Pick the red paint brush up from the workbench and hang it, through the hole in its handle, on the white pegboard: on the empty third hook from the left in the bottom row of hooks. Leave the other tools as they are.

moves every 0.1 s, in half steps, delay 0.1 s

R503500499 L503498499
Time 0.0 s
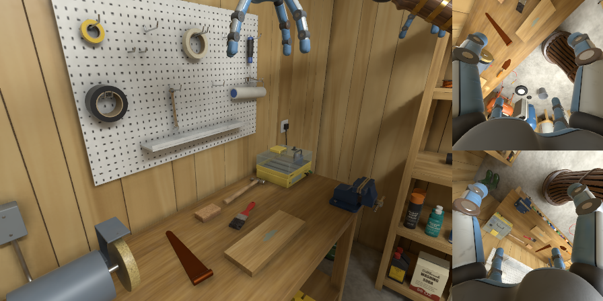C520 R696475494500600500430500429195t500390679i609500679m500609679r391500679e615446445 L523490411500600500570500571195t500610679i610500679m500390679r390500679e517451311

Li503500499r497500499
Li513500495r487500495
Li523500489r477500489
L505498498i529500483r471500483
Li522500484r478500484
Li511500491r489500491
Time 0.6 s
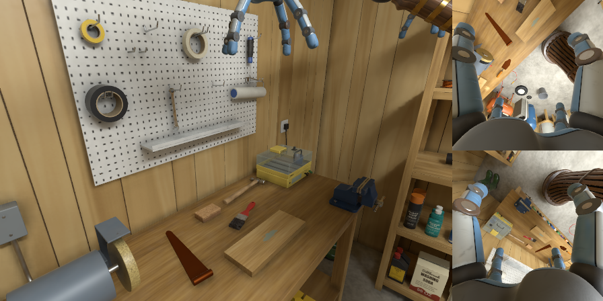C520 R695475494500600500430500429195t500390679i609500679m500609679r391500679e615446445 L523490411500600500570500571195t500610679i633500668m500390679r367500668e517451311

Li505500496r495500496
Li503500497r497500497
Li505500495m500501500r495500495
L503508506t500494500i503500497m500506500r497500497
L503520515t500488500m500511500
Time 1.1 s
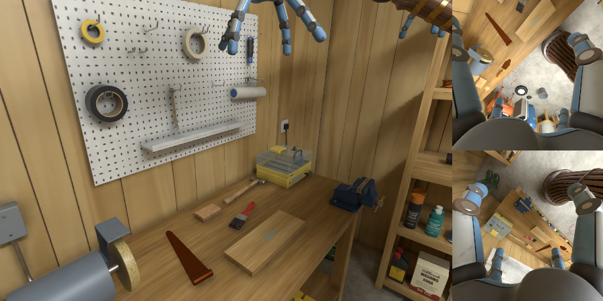C520 R695475494500600500430500429195t500390679i609500679m500609679r391500679e615446445 L523490411500600500570500571195t500610679i643500660m500391679r357500660e517451311

L503538527t500489500m500511500
R504500500 L502554540500502500500t500491500m500511500
L502570549500504500500t500494500m500511500
L501578556502508501500t500495500m500511500
L501582558502510501500t500495500m500511500
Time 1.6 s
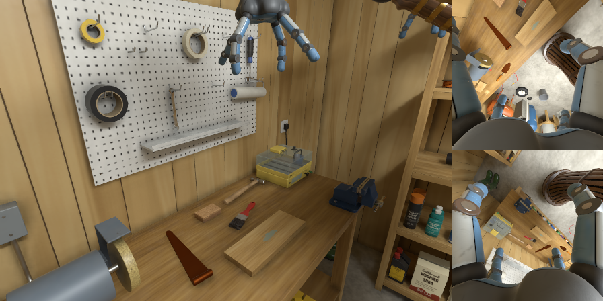C520 R696475494500600500430500429195t500390679i609500679m500609679r391500679e615446445 L523503419501600499571500570166t500594679i646500658m500408679r354500658e514456319

L502582557502512501500t500493500m500511500
L502582557502516501500t500492500m500511500
L502584557502518501500t500492500m500511500
L502584557502520501500t500492500m500512500
L501584556502524501500t500492500m500512500
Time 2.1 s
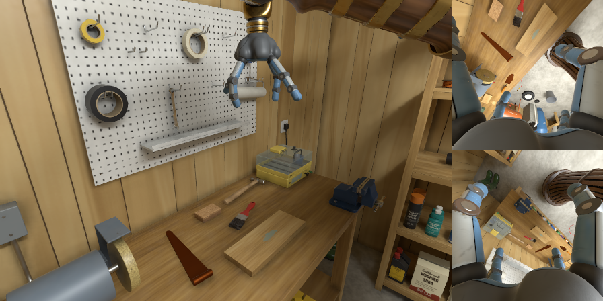C520 R696475494500600500430500429195t500390679i609500679m500609679r391500679e615446445 L522527436501600499580500560138t500583679i646500658m500425679r354500658e510469334

L501584556503524502500t500492500m500512500
L502586554503524502500t500492500m500512500
L502586554502526501500t500491500m500512500
L502586554502526501500t500489500m500513500
L500586553502526501500t500488500m500513497
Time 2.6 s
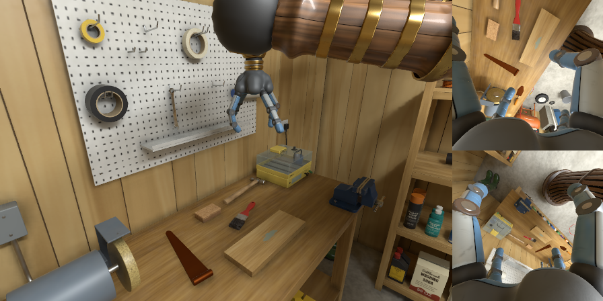C520 R696475494500600500430500429195t500390679i609500679m500609679r391500679e615446445 L522551452501600499592500540106t500570679i646500658m500444679r354500658e510484348

L501586551503528502500t500488500m500513492
L499586550503528502500t500487500m500511489
L499588550502528501500t500487498m500512487
L500588548502530501500t500487492m500504493
L501590547503532502500t500488489m500504496
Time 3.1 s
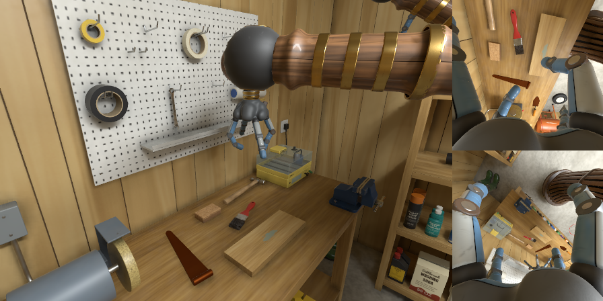C520 R696475494500600500430500429195t500390679i609500679m500609679r391500679e615446445 L522576467501600499599499515065t500549679i646500658m500464667r354500658e514498363

L499590546503534502500t500490488m500503498
L500590544502536501500t500491494m500501499
L499590543503538502500t500494498i497500503m500510494r503500503
L499592538503540502500t500503502i501500500m500501500r499500500
L498594536503540502500t500500497
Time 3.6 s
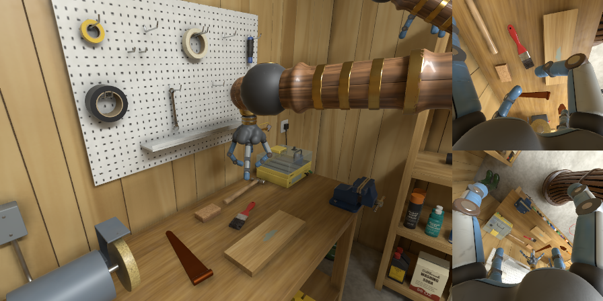C520 R696475494500600500430500429195t500390679i609500679m500609679r391500679e615446445 L522602480501600499598499481042t500532666i645500658m500470662r355500658e523513377

L500596532503538502500t500498497i501500499r499500499
L500592525502528501500t500495496i499500501m500507496r501500501
L499584518502516501500t500490494i496500503m500517489r504500503
L500568512503508502500t500498499i501500499m500501500r499500499
L500548504t500503502m500492505
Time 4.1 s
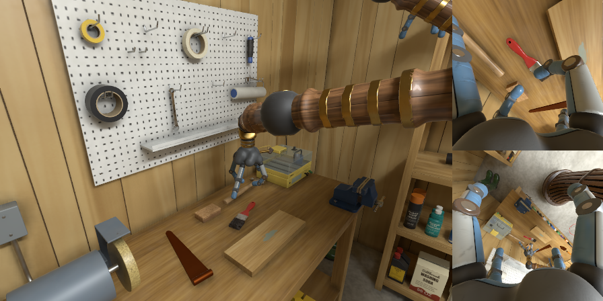C520 R696475494500600500430500429195t500390679i609500679m500609679r391500679e615446445 L521628489501600499588499453031t500528661i644500660m500478658r357500660e535528389

L499526497
L500508496
Li501500499r499500499
hold
hold
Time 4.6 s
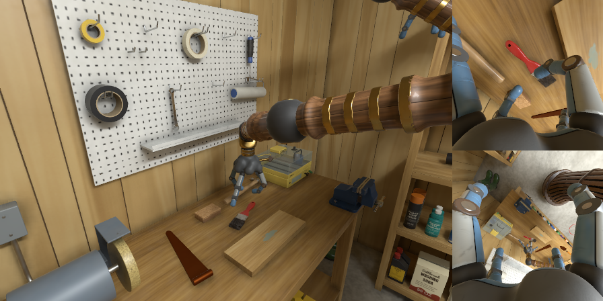C520 R696475494500600500430500429195t500390679i609500679m500609679r391500679e615446445 L521635490500600500588500452041t500531663i646500658m500470663r354500658e538532391

hold
hold
L503496495
hold
L501496494
hold
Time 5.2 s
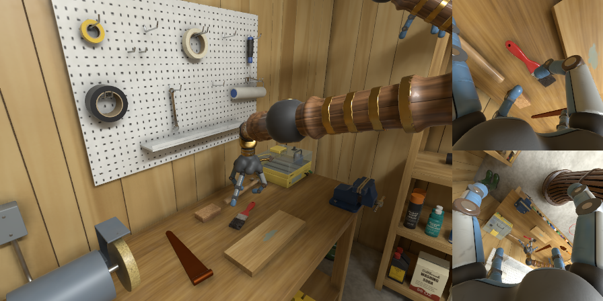C520 R696475494500600500430500429195t500390679i609500679m500609679r391500679e615446445 L521635489500600500588500452041t500531663i646500657m500470663r354500657e538532390

hold
R500500496
R500508496e496518502 L502508497e514518512
R502524497e496532502 L502524497e514534512
R502540497e496544502 L502540497e515544513
R499546497e495548502 L501546498e515548513
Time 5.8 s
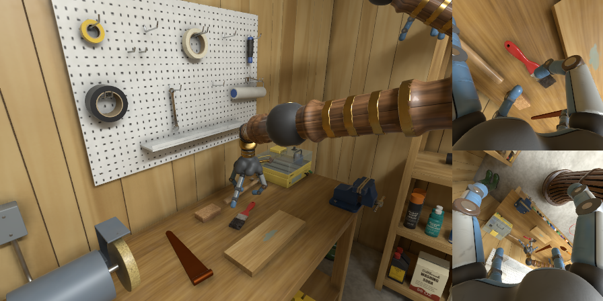C520 R696479494500600500430500429195t500390679i609500679m500609679r391500679e615451445 L521639489500600500588500452041t500531663i646500657m500470663r354500657e538537391

R499540497e496546500 L501540498e512546511
R502538497e497546501 L502538497e510544510
R503538495e496546502 L501536494e511544509
R500534496e496542502 L503532495e511540509
R500528496e497540501 L502526497e510536510
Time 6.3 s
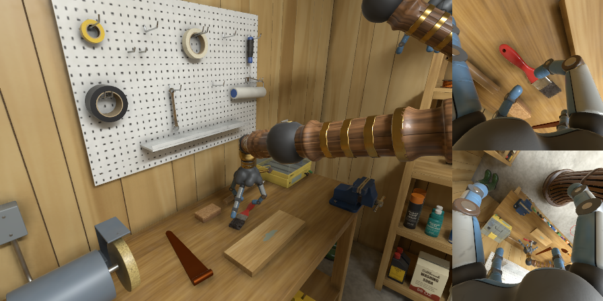C520 R696490494500600500430500429195t500390679i609500679m500609679r391500679e614460445 L521650489500600500588500452041t500531663i646500657m500470663r354500657e538546391

R502518497e502536501 L501518498e505532507
hold
L500496496
hold
hold
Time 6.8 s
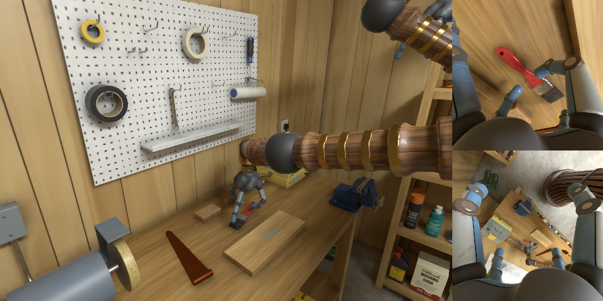C520 R696494494500600500430500429195t500390679i609500679m500609679r391500679e615465445 L521654490500600500588500452041t500531663i646500657m500470663r354500657e537551390

hold
L501506498
L500514500
L500518500
L501520498
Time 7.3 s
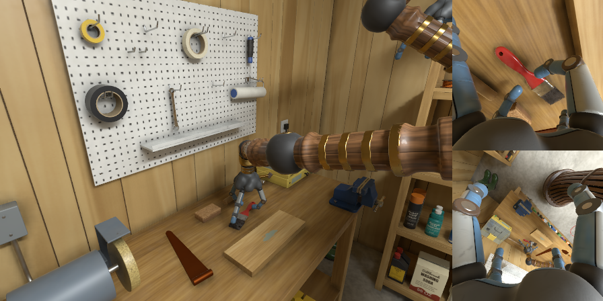C520 R696495494500600500430500429195t500390679i609500679m500609679r391500679e615465445 L521656490500600500588500452041t500531663i646500657m500470663r354500657e539552391

L499520497
L499518497
L502516497
L502514497
L500506496
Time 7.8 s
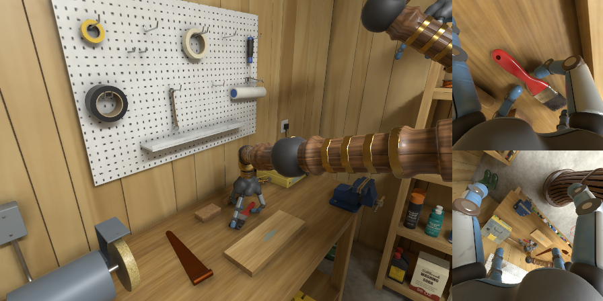C520 R696495494500600500430500429195t500390679i609500679m500609679r391500679e615465445 L521662490500600500588500452041t500531663i646500657m500470663r354500657e542556393

hold
Lt500497500m500503500
Lt500494500m500505500
L502498497m500505500
Lt500495500m500505500
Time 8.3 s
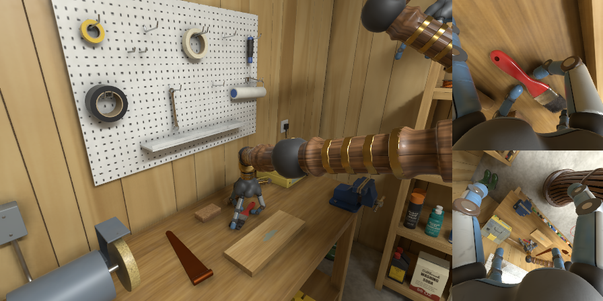C520 R696495494500600500430500429195t500390679i609500679m500609679r391500679e615465445 L521663490500600500588500452036t500528663i646500657m500472663r354500657e543556393

Lt500495500m500505500
Lt500495500m500505500
Lt500495500m500505500
Lt500495500m500505500
Lt500495500m500502500
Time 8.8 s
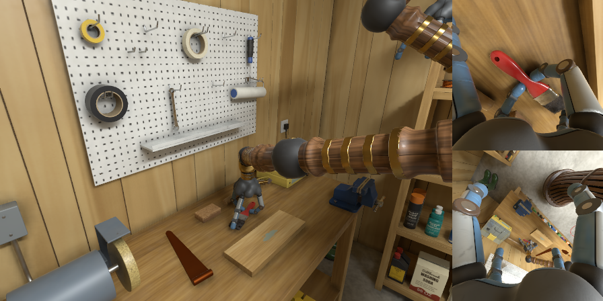C520 R696495494500600500430500429195t500390679i609500679m500609679r391500679e615465445 L521663490500600500588500452020t500520663i646500657m500479663r354500657e543556393

Lt500494495i497500503m500510493r503500503
Lt500488489i493500506m500520484r507500506
Lt500483484i493500506m500528475r507500506
L502496497t500484486i492500506m500526477r508500506
R500498496 L502488497500500500500t500486489i492500506m500523482r508500506
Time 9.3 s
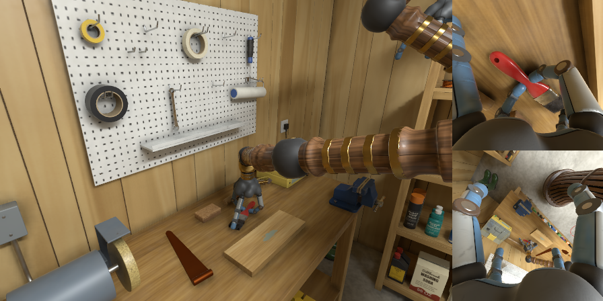C520 R696495494500600500430500429195t500390679i609500679m500609679r391500679e615465445 L521663490500600500588500452015t500516662i640500662m500482662r356500659e543556393

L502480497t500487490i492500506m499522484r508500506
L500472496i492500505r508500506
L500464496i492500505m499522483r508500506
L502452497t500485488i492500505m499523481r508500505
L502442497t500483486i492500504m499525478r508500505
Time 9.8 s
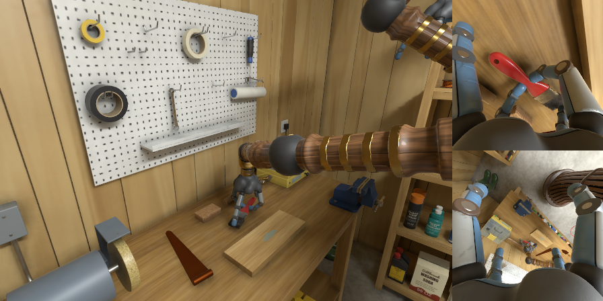C520 R696495494500600500430500429195t500390679i609500679m500609679r391500679e615465445 L521657490500600500588500452014t500516662i628500671m501482662r365500667e540553392

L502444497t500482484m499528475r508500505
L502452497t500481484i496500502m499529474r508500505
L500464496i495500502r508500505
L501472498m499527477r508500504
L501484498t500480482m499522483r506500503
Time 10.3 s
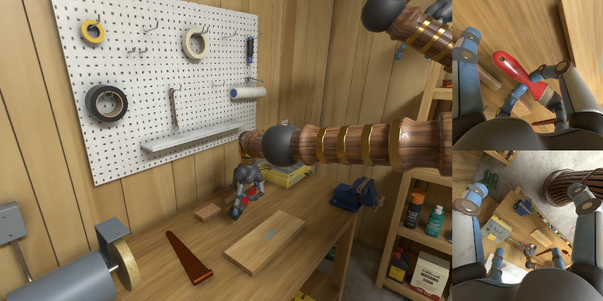C520 R696495494500600500430500429195t500390679i609500679m500609679r391500679e615465445 L521644490500600500588500452000t500510658i618500676m501492655r377500674e534545389

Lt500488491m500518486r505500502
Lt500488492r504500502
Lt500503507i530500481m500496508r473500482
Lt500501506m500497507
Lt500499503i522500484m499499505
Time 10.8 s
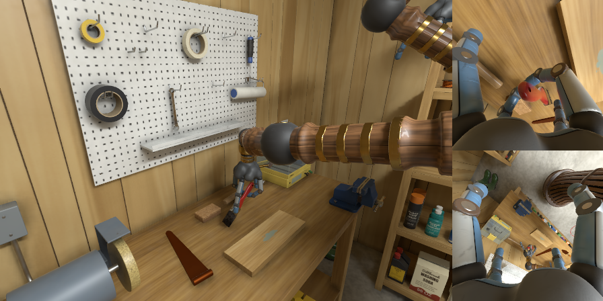C520 R696495494500600500430500429195t500390679i609500679m500609679r391500679e615465445 L521643490500600500588500452000t500508660i624500673m500494657r376500673e534545389

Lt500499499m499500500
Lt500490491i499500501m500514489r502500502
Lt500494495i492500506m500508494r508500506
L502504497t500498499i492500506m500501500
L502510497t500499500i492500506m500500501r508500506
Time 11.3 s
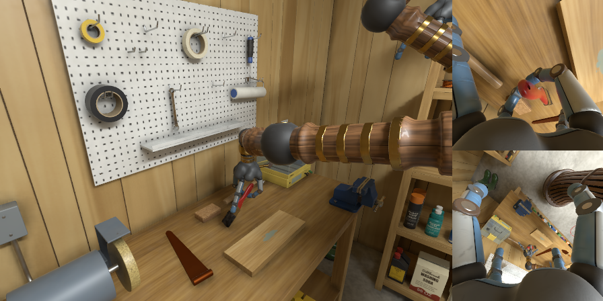C520 R696495494500600500430500429195t500390679i609500679m500609679r391500679e615465445 L521643490500600500588500452000t500508662i642500661m500494660r358500661e534545389

L502518497t500499499i492500506r508500506
L499522497r508500505
L499524497500504500500m500501499r504500502
L500522496502508501500i499500501
L502516497502514501500r498500499
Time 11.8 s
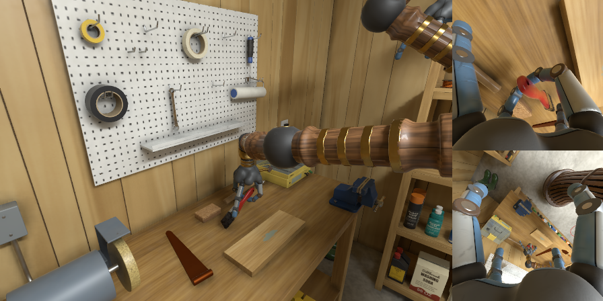C520 R696495494500600500430500429195t500390679i609500679m500609679r391500679e615465445 L521648490500600499587500451000t500509663i631500669m500493662r371500670e537548391

L502508497500518500500i500500499
L502502497500520500500i501500499
L502502497500520500500i501500499
L500508496500518500500
L502514497500510500500
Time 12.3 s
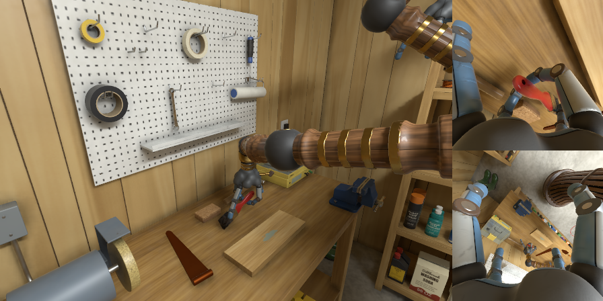C520 R696495494500600500430500429195t500390679i609500679m500609679r391500679e615465445 L521652490500600500577500436000t500509663i631500669m500492662r369500669e538550391

L501518498502496501500
L501520498502486501500
L500516496500486500500
L501510494500490500500
L502502497500494500500
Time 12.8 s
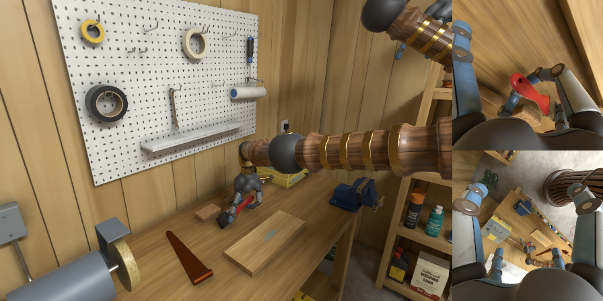C520 R696495494500600500430500429195t500390679i609500679m500609679r391500679e615465445 L521657490500600500580500440000t500509663i631500669m500492662r369500669e540553392

Lt500491493i501500499m500512490r499500499
Lt500484486i498500501m500522480r502500501
Lt500480482i493500504m500527473r507500504
L500498496t500482483i493500504m500526474r508500505
L500502496t500492490i501500500m500516484r500499500
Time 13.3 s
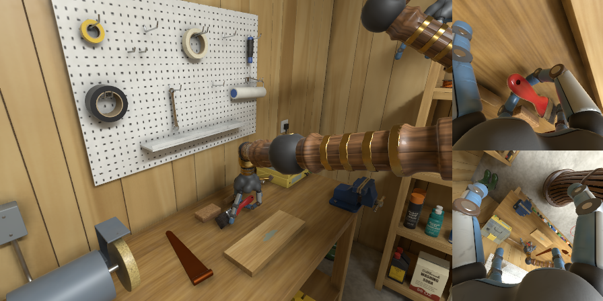C520 R696495494500600500430500429195t500390679i609500679m500609679r391500679e615465445 L521657490500600500581500442000t500507661i629500670m500494660r371500670e540553392

L500506496t500510499i512500492m500494497r487500492
L502508497t500520502i519500487m500477502r484500489
L502510497t500518503m500475505r485500489
L502508497t500514502i508500493m500479505r491500492
L502506497t500507501m500489503
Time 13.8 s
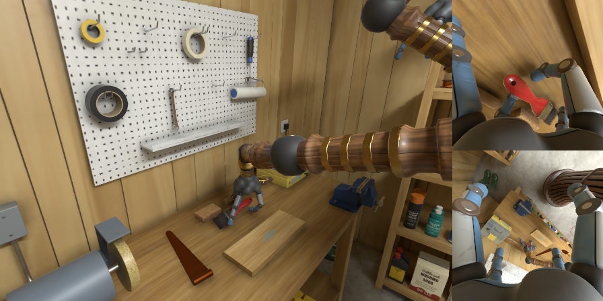C520 R696495494500600500430500429195t500390679i609500679m500609679r391500679e615465445 L521660490500600500581499442028t500524662i644500660m500476661r359500662e542555393

Li503500497m500497501
Li503500497m500501500
L500488496i503500497
L498480495i503500497
L494472490502504501500i503500497m500501500
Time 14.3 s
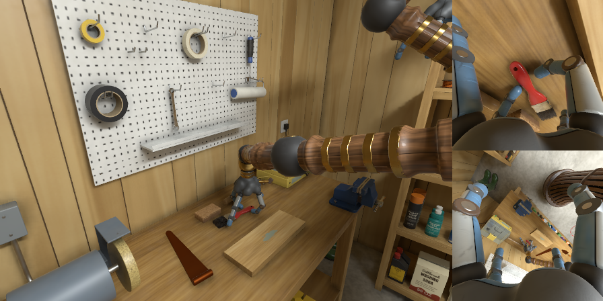C520 R696495494500600500430500429195t500390679i609500679m500609679r391500679e615465445 L521660490500600500581500442043t500531663i641500662m500468663r354500657e542555393

L489468487502510501500i503500497
L484472484500518500500i503500497
L485480482498524499500i503500497
L479486481500524500500i507500494
L476490482500524500500
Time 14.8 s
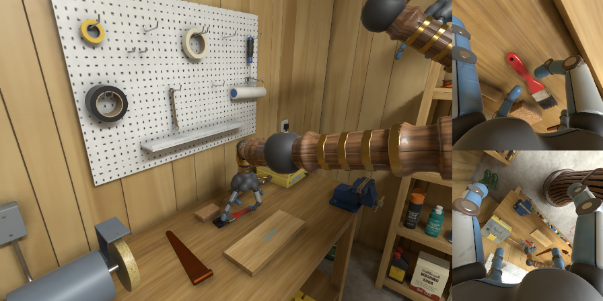C520 R696495494500600500430500429195t500390679i609500679m500609679r391500679e615465445 L517654487499600500573500432042t500531663i639500664m500469663r354500657e536551389

L480494482500516500500i507500493
L486496485500508500500i503500497
L492496491i502500498
Li503500498
Li504500496
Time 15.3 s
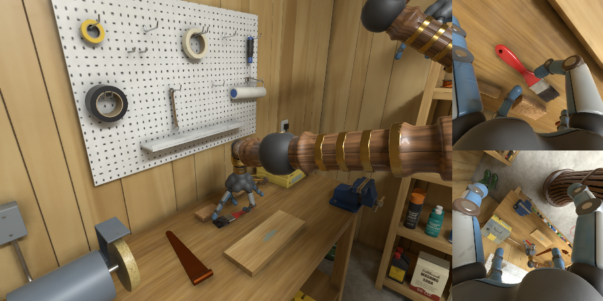C520 R696494494500600500430500429195t500390679i609500679m500609679r391500679e615465445 L512653484500600500563500423042t500531663i643500660m500469663r354500657e533550386

Li502500498
L502500497
L502506501500502500500
L502512504500504500500
L504520505500506500500
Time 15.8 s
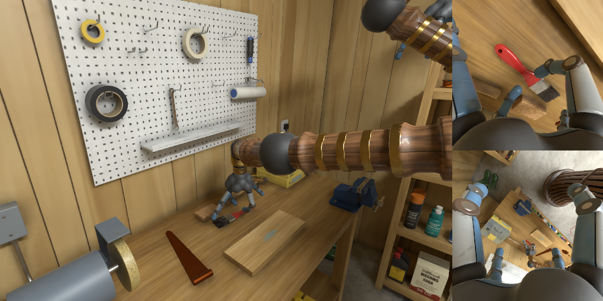C520 R696495494500600500430500429195t500390679i609500679m500609679r391500679e615465445 L512653484500600500563500422042t500531663i646500657m500469663r354500657e534551386

L502524504500506500500
L503524502
L503522499502502501500
L502518497
L500514496
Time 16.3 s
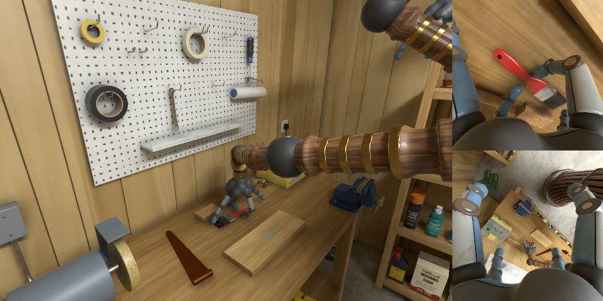C520 R696495494500600500430500429195t500390679i609500679m500609679r391500679e615465445 L513660486500600500560500420042t500531663i646500657m500469663r354500657e538555390

L502508497
hold
hold
Lt500497500m500503500
Lt500494500m500505500
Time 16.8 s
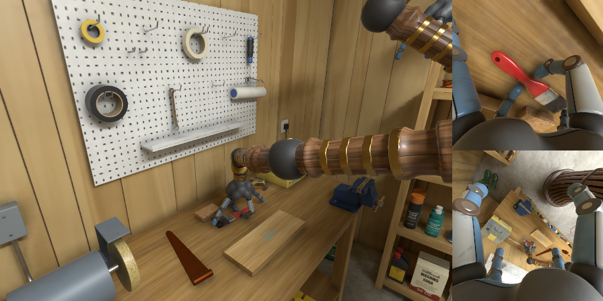C520 R696495494500600500430500429195t500390679i609500679m500609679r391500679e615465445 L513662486500600500560500420042t500531663i646500657m500469663r354500657e540556390

Lm500505500
Lt500495500m500505500
Lt500495500m500505500
Lt500495500m500505500
Lt500495500m500505500
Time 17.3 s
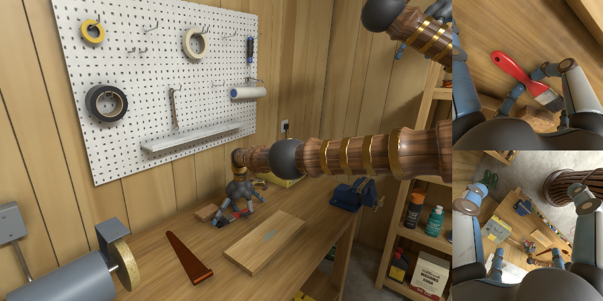C520 R696495494500600500430500429195t500390679i609500679m500609679r391500679e615465445 L513662486500600500560500420026t500522663i646500657m500477663r354500657e540556390

Lt500495500m500505500
Lt500495500m500505500
Lt500499499m500502499
Lt500492493i496500504m500513490r503500503
Lt500485487i493500506m500523480r506500505
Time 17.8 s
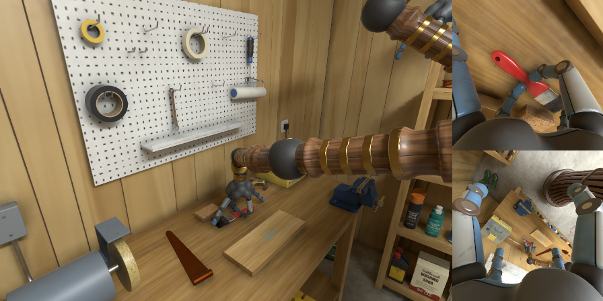C520 R696495494500600500430500429195t500390679i609500679m500609679r391500679e615465445 L513662486500600500560500420017t500518664i646500657m500481664r354500657e539556390

L502496497t500480482i493500506m500530472r508500506
L502488497t500481483i492500506m500529474r508500506
L500480496t500483487i492500506m500526479r508500506
L500470496t500486489i492500506m499522483r508500506
L502462497i492500505r508500506
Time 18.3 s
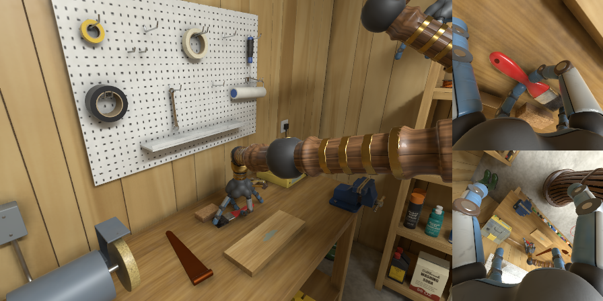C520 R696495494500600500430500429195t500390679i609500679m500609679r391500679e615465445 L512660486500600500560500420014t500516662i635500667m501482662r362500664e538555390

L502450497t500485488i492500505m499523481r508500505
L502444497t500483486i492500505m499526478r508500505
L502446497t500481484i492500504m499528475r508500505
L500452496t500480483m499529473r508500505
L502462497i496500502r508500505
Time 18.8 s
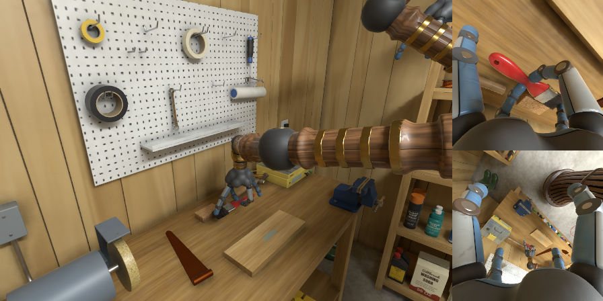C520 R696495494500600500430500429195t500390679i609500679m500609679r391500679e615465445 L512647486499600501560501420014t500516662i622500675m501482662r370500669e533548386

L502472497t500481483i495500502r508500505
L502486497r509500505
hold
Lm499530474r509500504
hold
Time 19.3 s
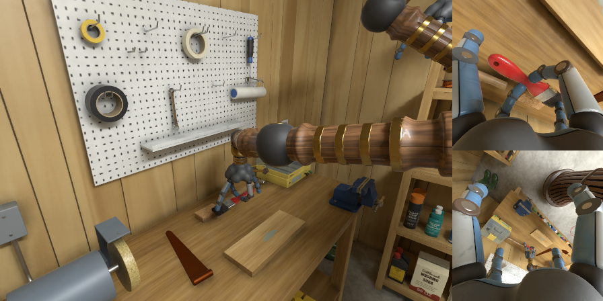C520 R696495494500600500430500429195t500390679i609500679m500609679r391500679e615465445 L513642486500600500560500420014t500516662i616500677m501482662r377500673e531544385

L502494497
L504482493
L508464491
L511444488500498500500
L515428486501496498500
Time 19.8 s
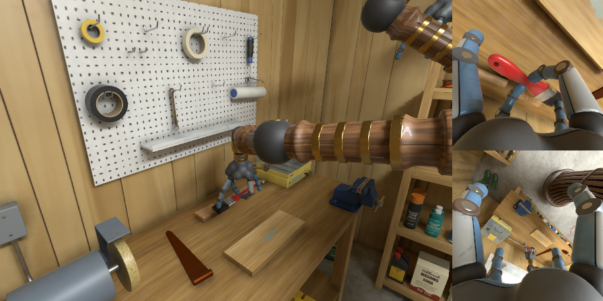C520 R696495494500600500430500429195t500390679i609500679m500609679r391500679e615465445 L514637485500600501560501420014t500516662i616500677m501482663r380500674e529542384

L517410482501492498500
L521396480503486499500
L520386481505476498500
L520382481506470497500
L521378484508468498500
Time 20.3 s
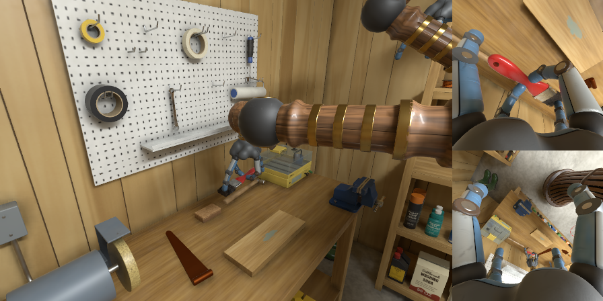C520 R696495494500600500430500429195t500390679i609500679m500609679r391500679e615465445 L518611481500600504571504430014t500516662i616500677m501482663r380500674e520528374

L519378488507466499500
L518378489507466499500e493448480
L517378491507466499500
L515378494509464500500
L512378495508464502500
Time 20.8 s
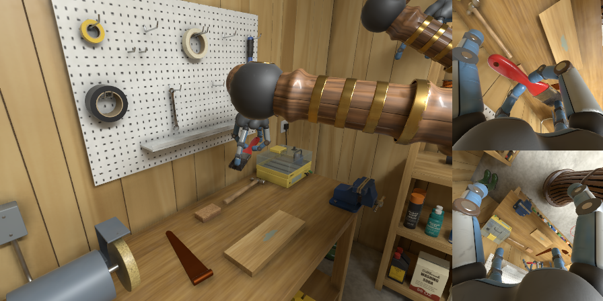C520 R696494494500600500430500429195t500390679i609500679m500609679r391500679e615465445 L523577478496599512590509457014t500516662i616500677m501482663r380500674e516511365

L511378497507464504500
L508378502507462504500
L503380506509460505500
L500382512508458507500
L492384518507454508500
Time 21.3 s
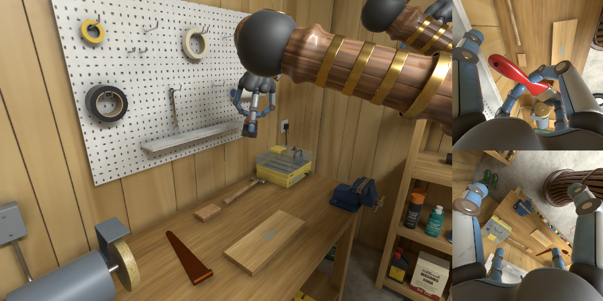C520 R696494494500600500430500429195t500390679i609500679m500609679r391500679e615465445 L524544479487598518599515494014t500516662i616500677m501482663r380500674e519491363

L484388528508454509500
L473402540507460508500
L460420551505470507500
L450450556503484506500
L446476555
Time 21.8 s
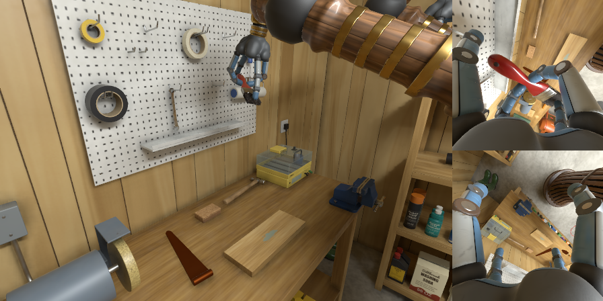C520 R696495494500600500430500429195t500390679i609500679m500609679r391500679e615465445 L516518490475595516593519530014t500516662i616500677m501482663r380500674e533476375

L452496544
L462506534
L473510524
L480510514
L484508507
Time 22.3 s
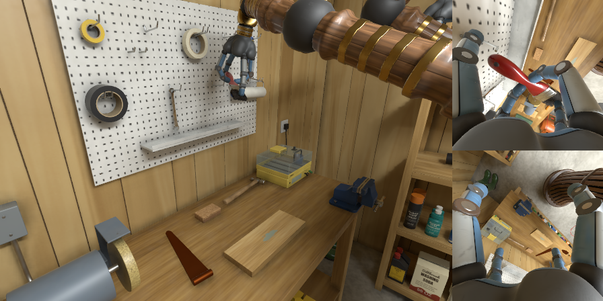C520 R696495494500600500430500429195t500390679i609500679m500609679r391500679e615465445 L505517502474595516593520531014t500516662i616500677m501482663r380500674e546480392

L490508506
hold
L499502497
hold
hold
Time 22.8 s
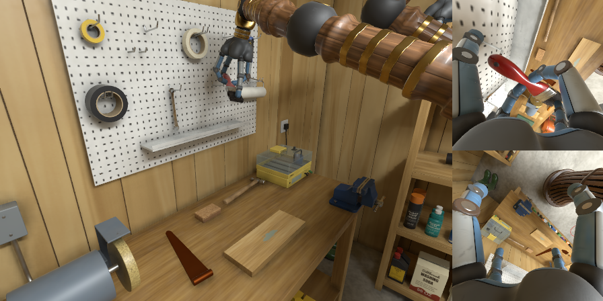C520 R696495494500600500430500429195t500390679i609500679m500609679r391500679e615465445 L503519504473595516593521531014t500516662i616500677m501482663r380500674e549482395

hold
hold
L502498492
L502500492m498530473r505500503
hold
hold
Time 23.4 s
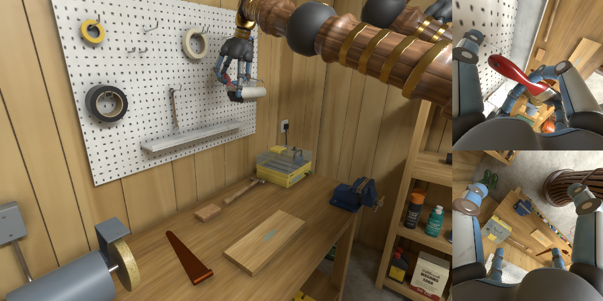C520 R696495494500600500430500429195t500390679i609500679m500609679r391500679e615465445 L503519504473595516593521531014t500516662i616500677m501482663r380500675e548482395

hold
L501502494498500499500
L500506496
L500510500496498500500
L499510502
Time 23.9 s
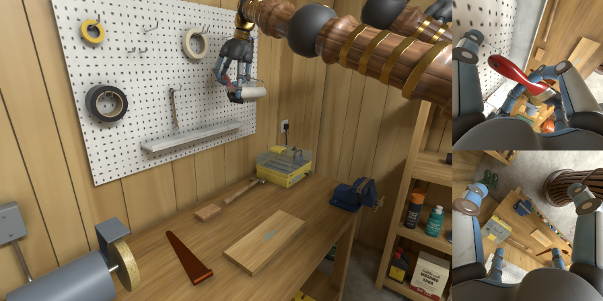C520 R696495494500600500430500429195t500390679i609500679m500609679r391500679e615465445 L502520504474595515593521531014t500516662i616500677m501482663r380500675e549482396

L502512501497498501500
L500510496
L500510496
L497510494
L498512495
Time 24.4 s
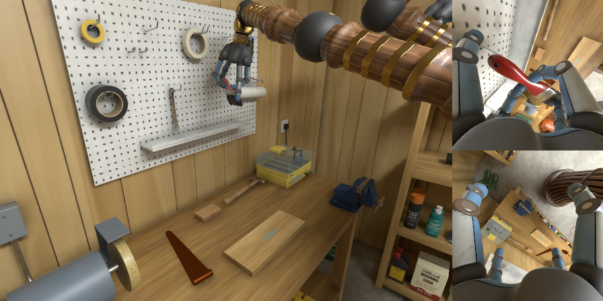C520 R696495494500600500430500429195t500390679i609500679m500609679r391500679e615465445 L501523506474596512592522532014t500516662i616500677m501482663r380500675e555485401

L500512496
L499512497
L500510496
L501510494
L499508493
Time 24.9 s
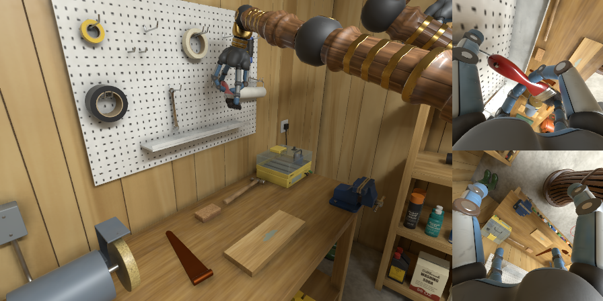C520 R696495494500600500430500429195t500390679i609500679m500609679r391500679e615465445 L500527507474596512592522532014t500516662i616500677m501482663r380500675e556487403

hold
hold
hold
hold
L500502491502500504500
L500506491507500508500
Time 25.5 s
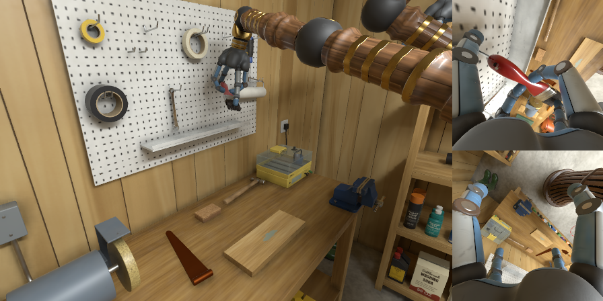C520 R696495494500600500430500429195t500390679i609500679m500609679r391500679e615465445 L500528507473595513592522532014t500516662i616500677m500482663r381500676e556488404

L499508493512500511500
L498510495515500513500
L497512498518500517500
L497516501520500518500
L500516504522494515500
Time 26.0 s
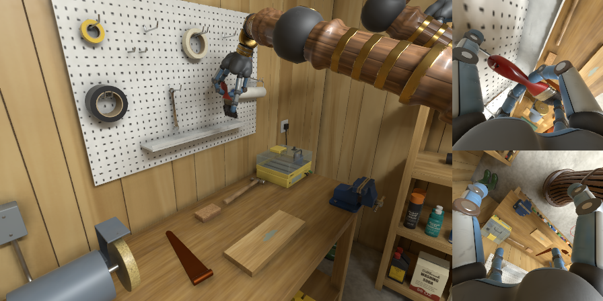C520 R696494494500600500430500429195t500390679i609500679m500609679r391500679e615465445 L499530508459588525588531536014t500516662i616500677m500482662r382500676e540485389

L503516506525488509500
L505516507527488506500
L504514509526486503500
L504514509526486503500
L503514511526486503500
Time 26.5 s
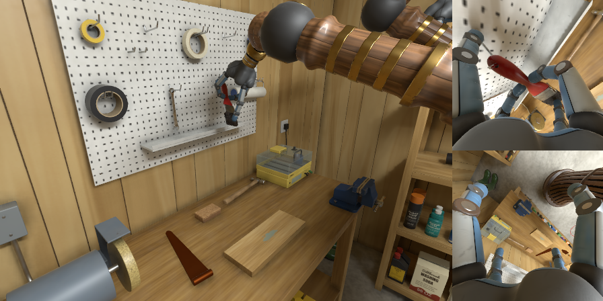C520 R696495494500600500430500429195t500390679i609500679m500609679r391500679e615465445 L499534512449577539581527552014t500516662i616500677m500482662r382500676e532485379

L503512511527488501500
L502512513529488502500
L499512513529490502500
L500510516530490501500
L497508517530490501500
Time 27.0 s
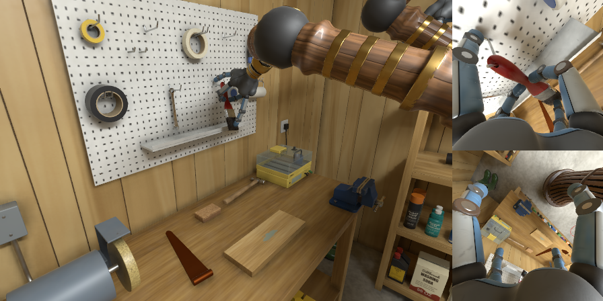C520 R696495494500600500430500429195t500390679i609500679m500609679r391500679e615465445 L499537517442563552574513567014t500516662i616500677m500482662r382500676e528488376

L496506519529492502500
L493506517525496505500
L492504514521498507500
L493502508516498509500
L496502502508500509500
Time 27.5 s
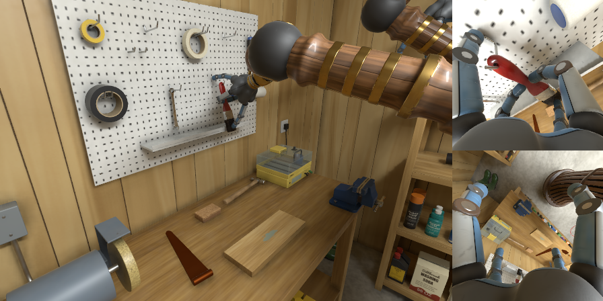C520 R696495494500600500430500429195t500390679i609500679m500609679r391500679e615465445 L497539522437547562569499572014t500516662i616500677m500482662r382500676e526494375

L498500499504500505500
hold
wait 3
L501496498
L500496500
hold
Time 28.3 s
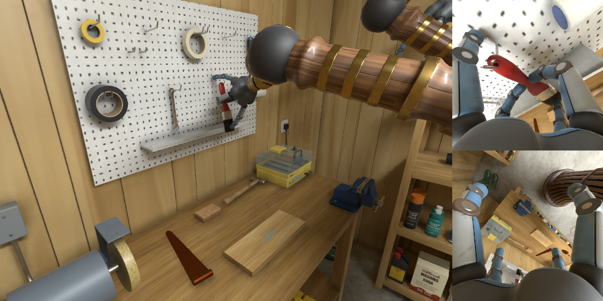C520 R696495494500600500430500429195t500390679i609500679m500609679r391500679e615465445 L496539523435543563569499572014t500516662i616500677m500482662r382500676e525495376

hold
hold
L500498496502500501500t500489492m498518487r501500500
Lt500499499m500502499r501500500
L502498497t500501500m500499500r500500501
Lt500501499r500500501
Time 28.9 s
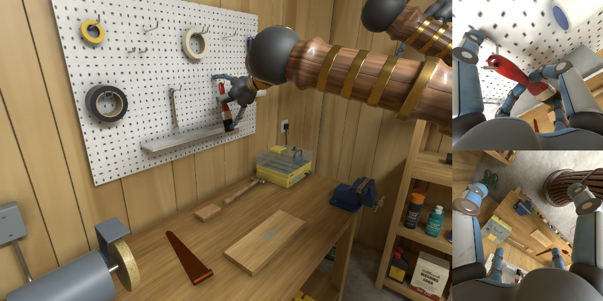C520 R696495494500600500430500429195t500390679i609500679m500609679r391500679e615465445 L496539523435543563569499572015t500517663i616500677m500482663r382500676e525495376

Lt500502499m500499499
Lt500502499m500498499r501500500
Lt500508500i511500494m500492500r490500494
Lt500510500i517500491m500490500r481500488
Li517500490m500493500r480500487
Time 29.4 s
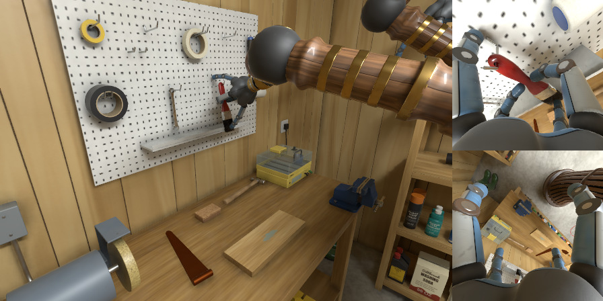C520 R696495494500600500430500429195t500390679i609500679m500609679r391500679e615465445 L496539523435543563569499572024t500521662i618500676m500478662r380500675e525495376

Li515500490r484500489
L505496491t500504500i513500490m500496500r490500492
L513490485t500504500i510500492m500496500r494500495
L523482476t500503501i507500495
L529478468r495500496
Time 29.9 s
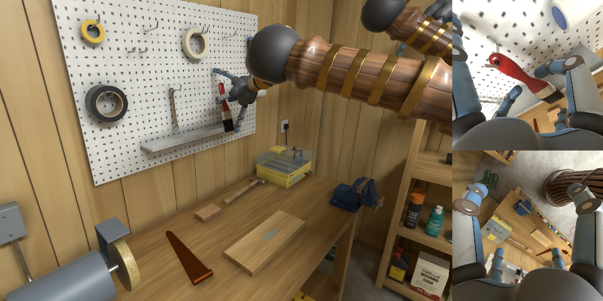C520 R696495494500600500430500429195t500390679i609500679m500609679r391500679e615465445 L498538522435543563569499572044t500532662i642500660m500469662r358500661e525495375

L538474462
L545468452r498500498
L551464451
L550466452
L544472458
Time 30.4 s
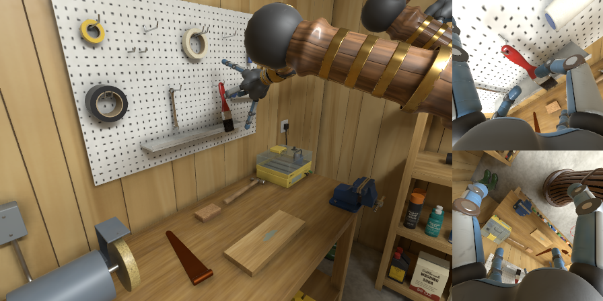C520 R696495494500600500430500429195t500390679i609500679m500609679r391500679e615465445 L508530511435542563570499572046t500533663i646500658m500467663r354500658e523487367

L532480468
L518486480
L508492491
hold
hold
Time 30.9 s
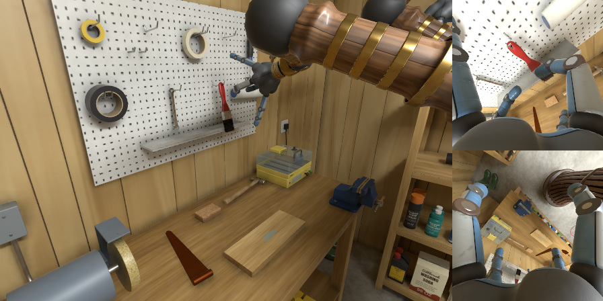C520 R696495494500600500430500429195t500390679i609500679m500609679r391500679e615465445 L516526504435543563569499572046t500533663i646500658m500467663r354500658e523482363

hold
hold
hold
hold
hold
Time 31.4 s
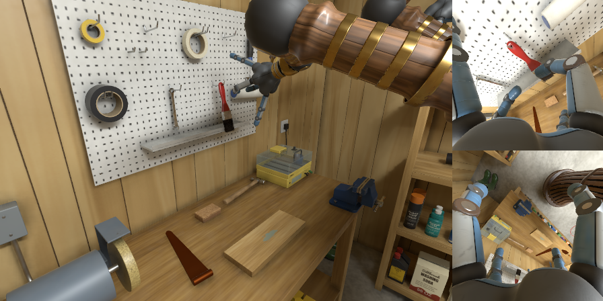C520 R696495494500600500430500429195t500390679i609500679m500609679r391500679e615465445 L516526504435543563569499572046t500533663i646500658m500467663r354500658e523482363

hold
hold
hold
hold
hold
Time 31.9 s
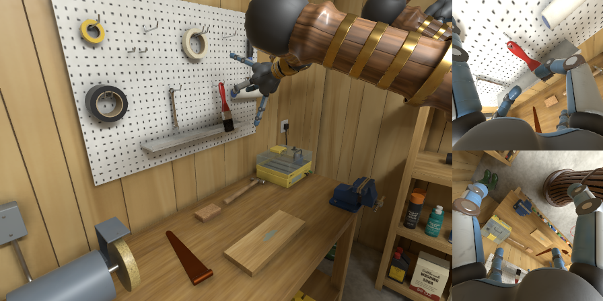C520 R696495494500600500430500429195t500390679i609500679m500609679r391500679e615465445 L516526504435543563569499572046t500533663i646500658m500467663r354500658e523482363

done
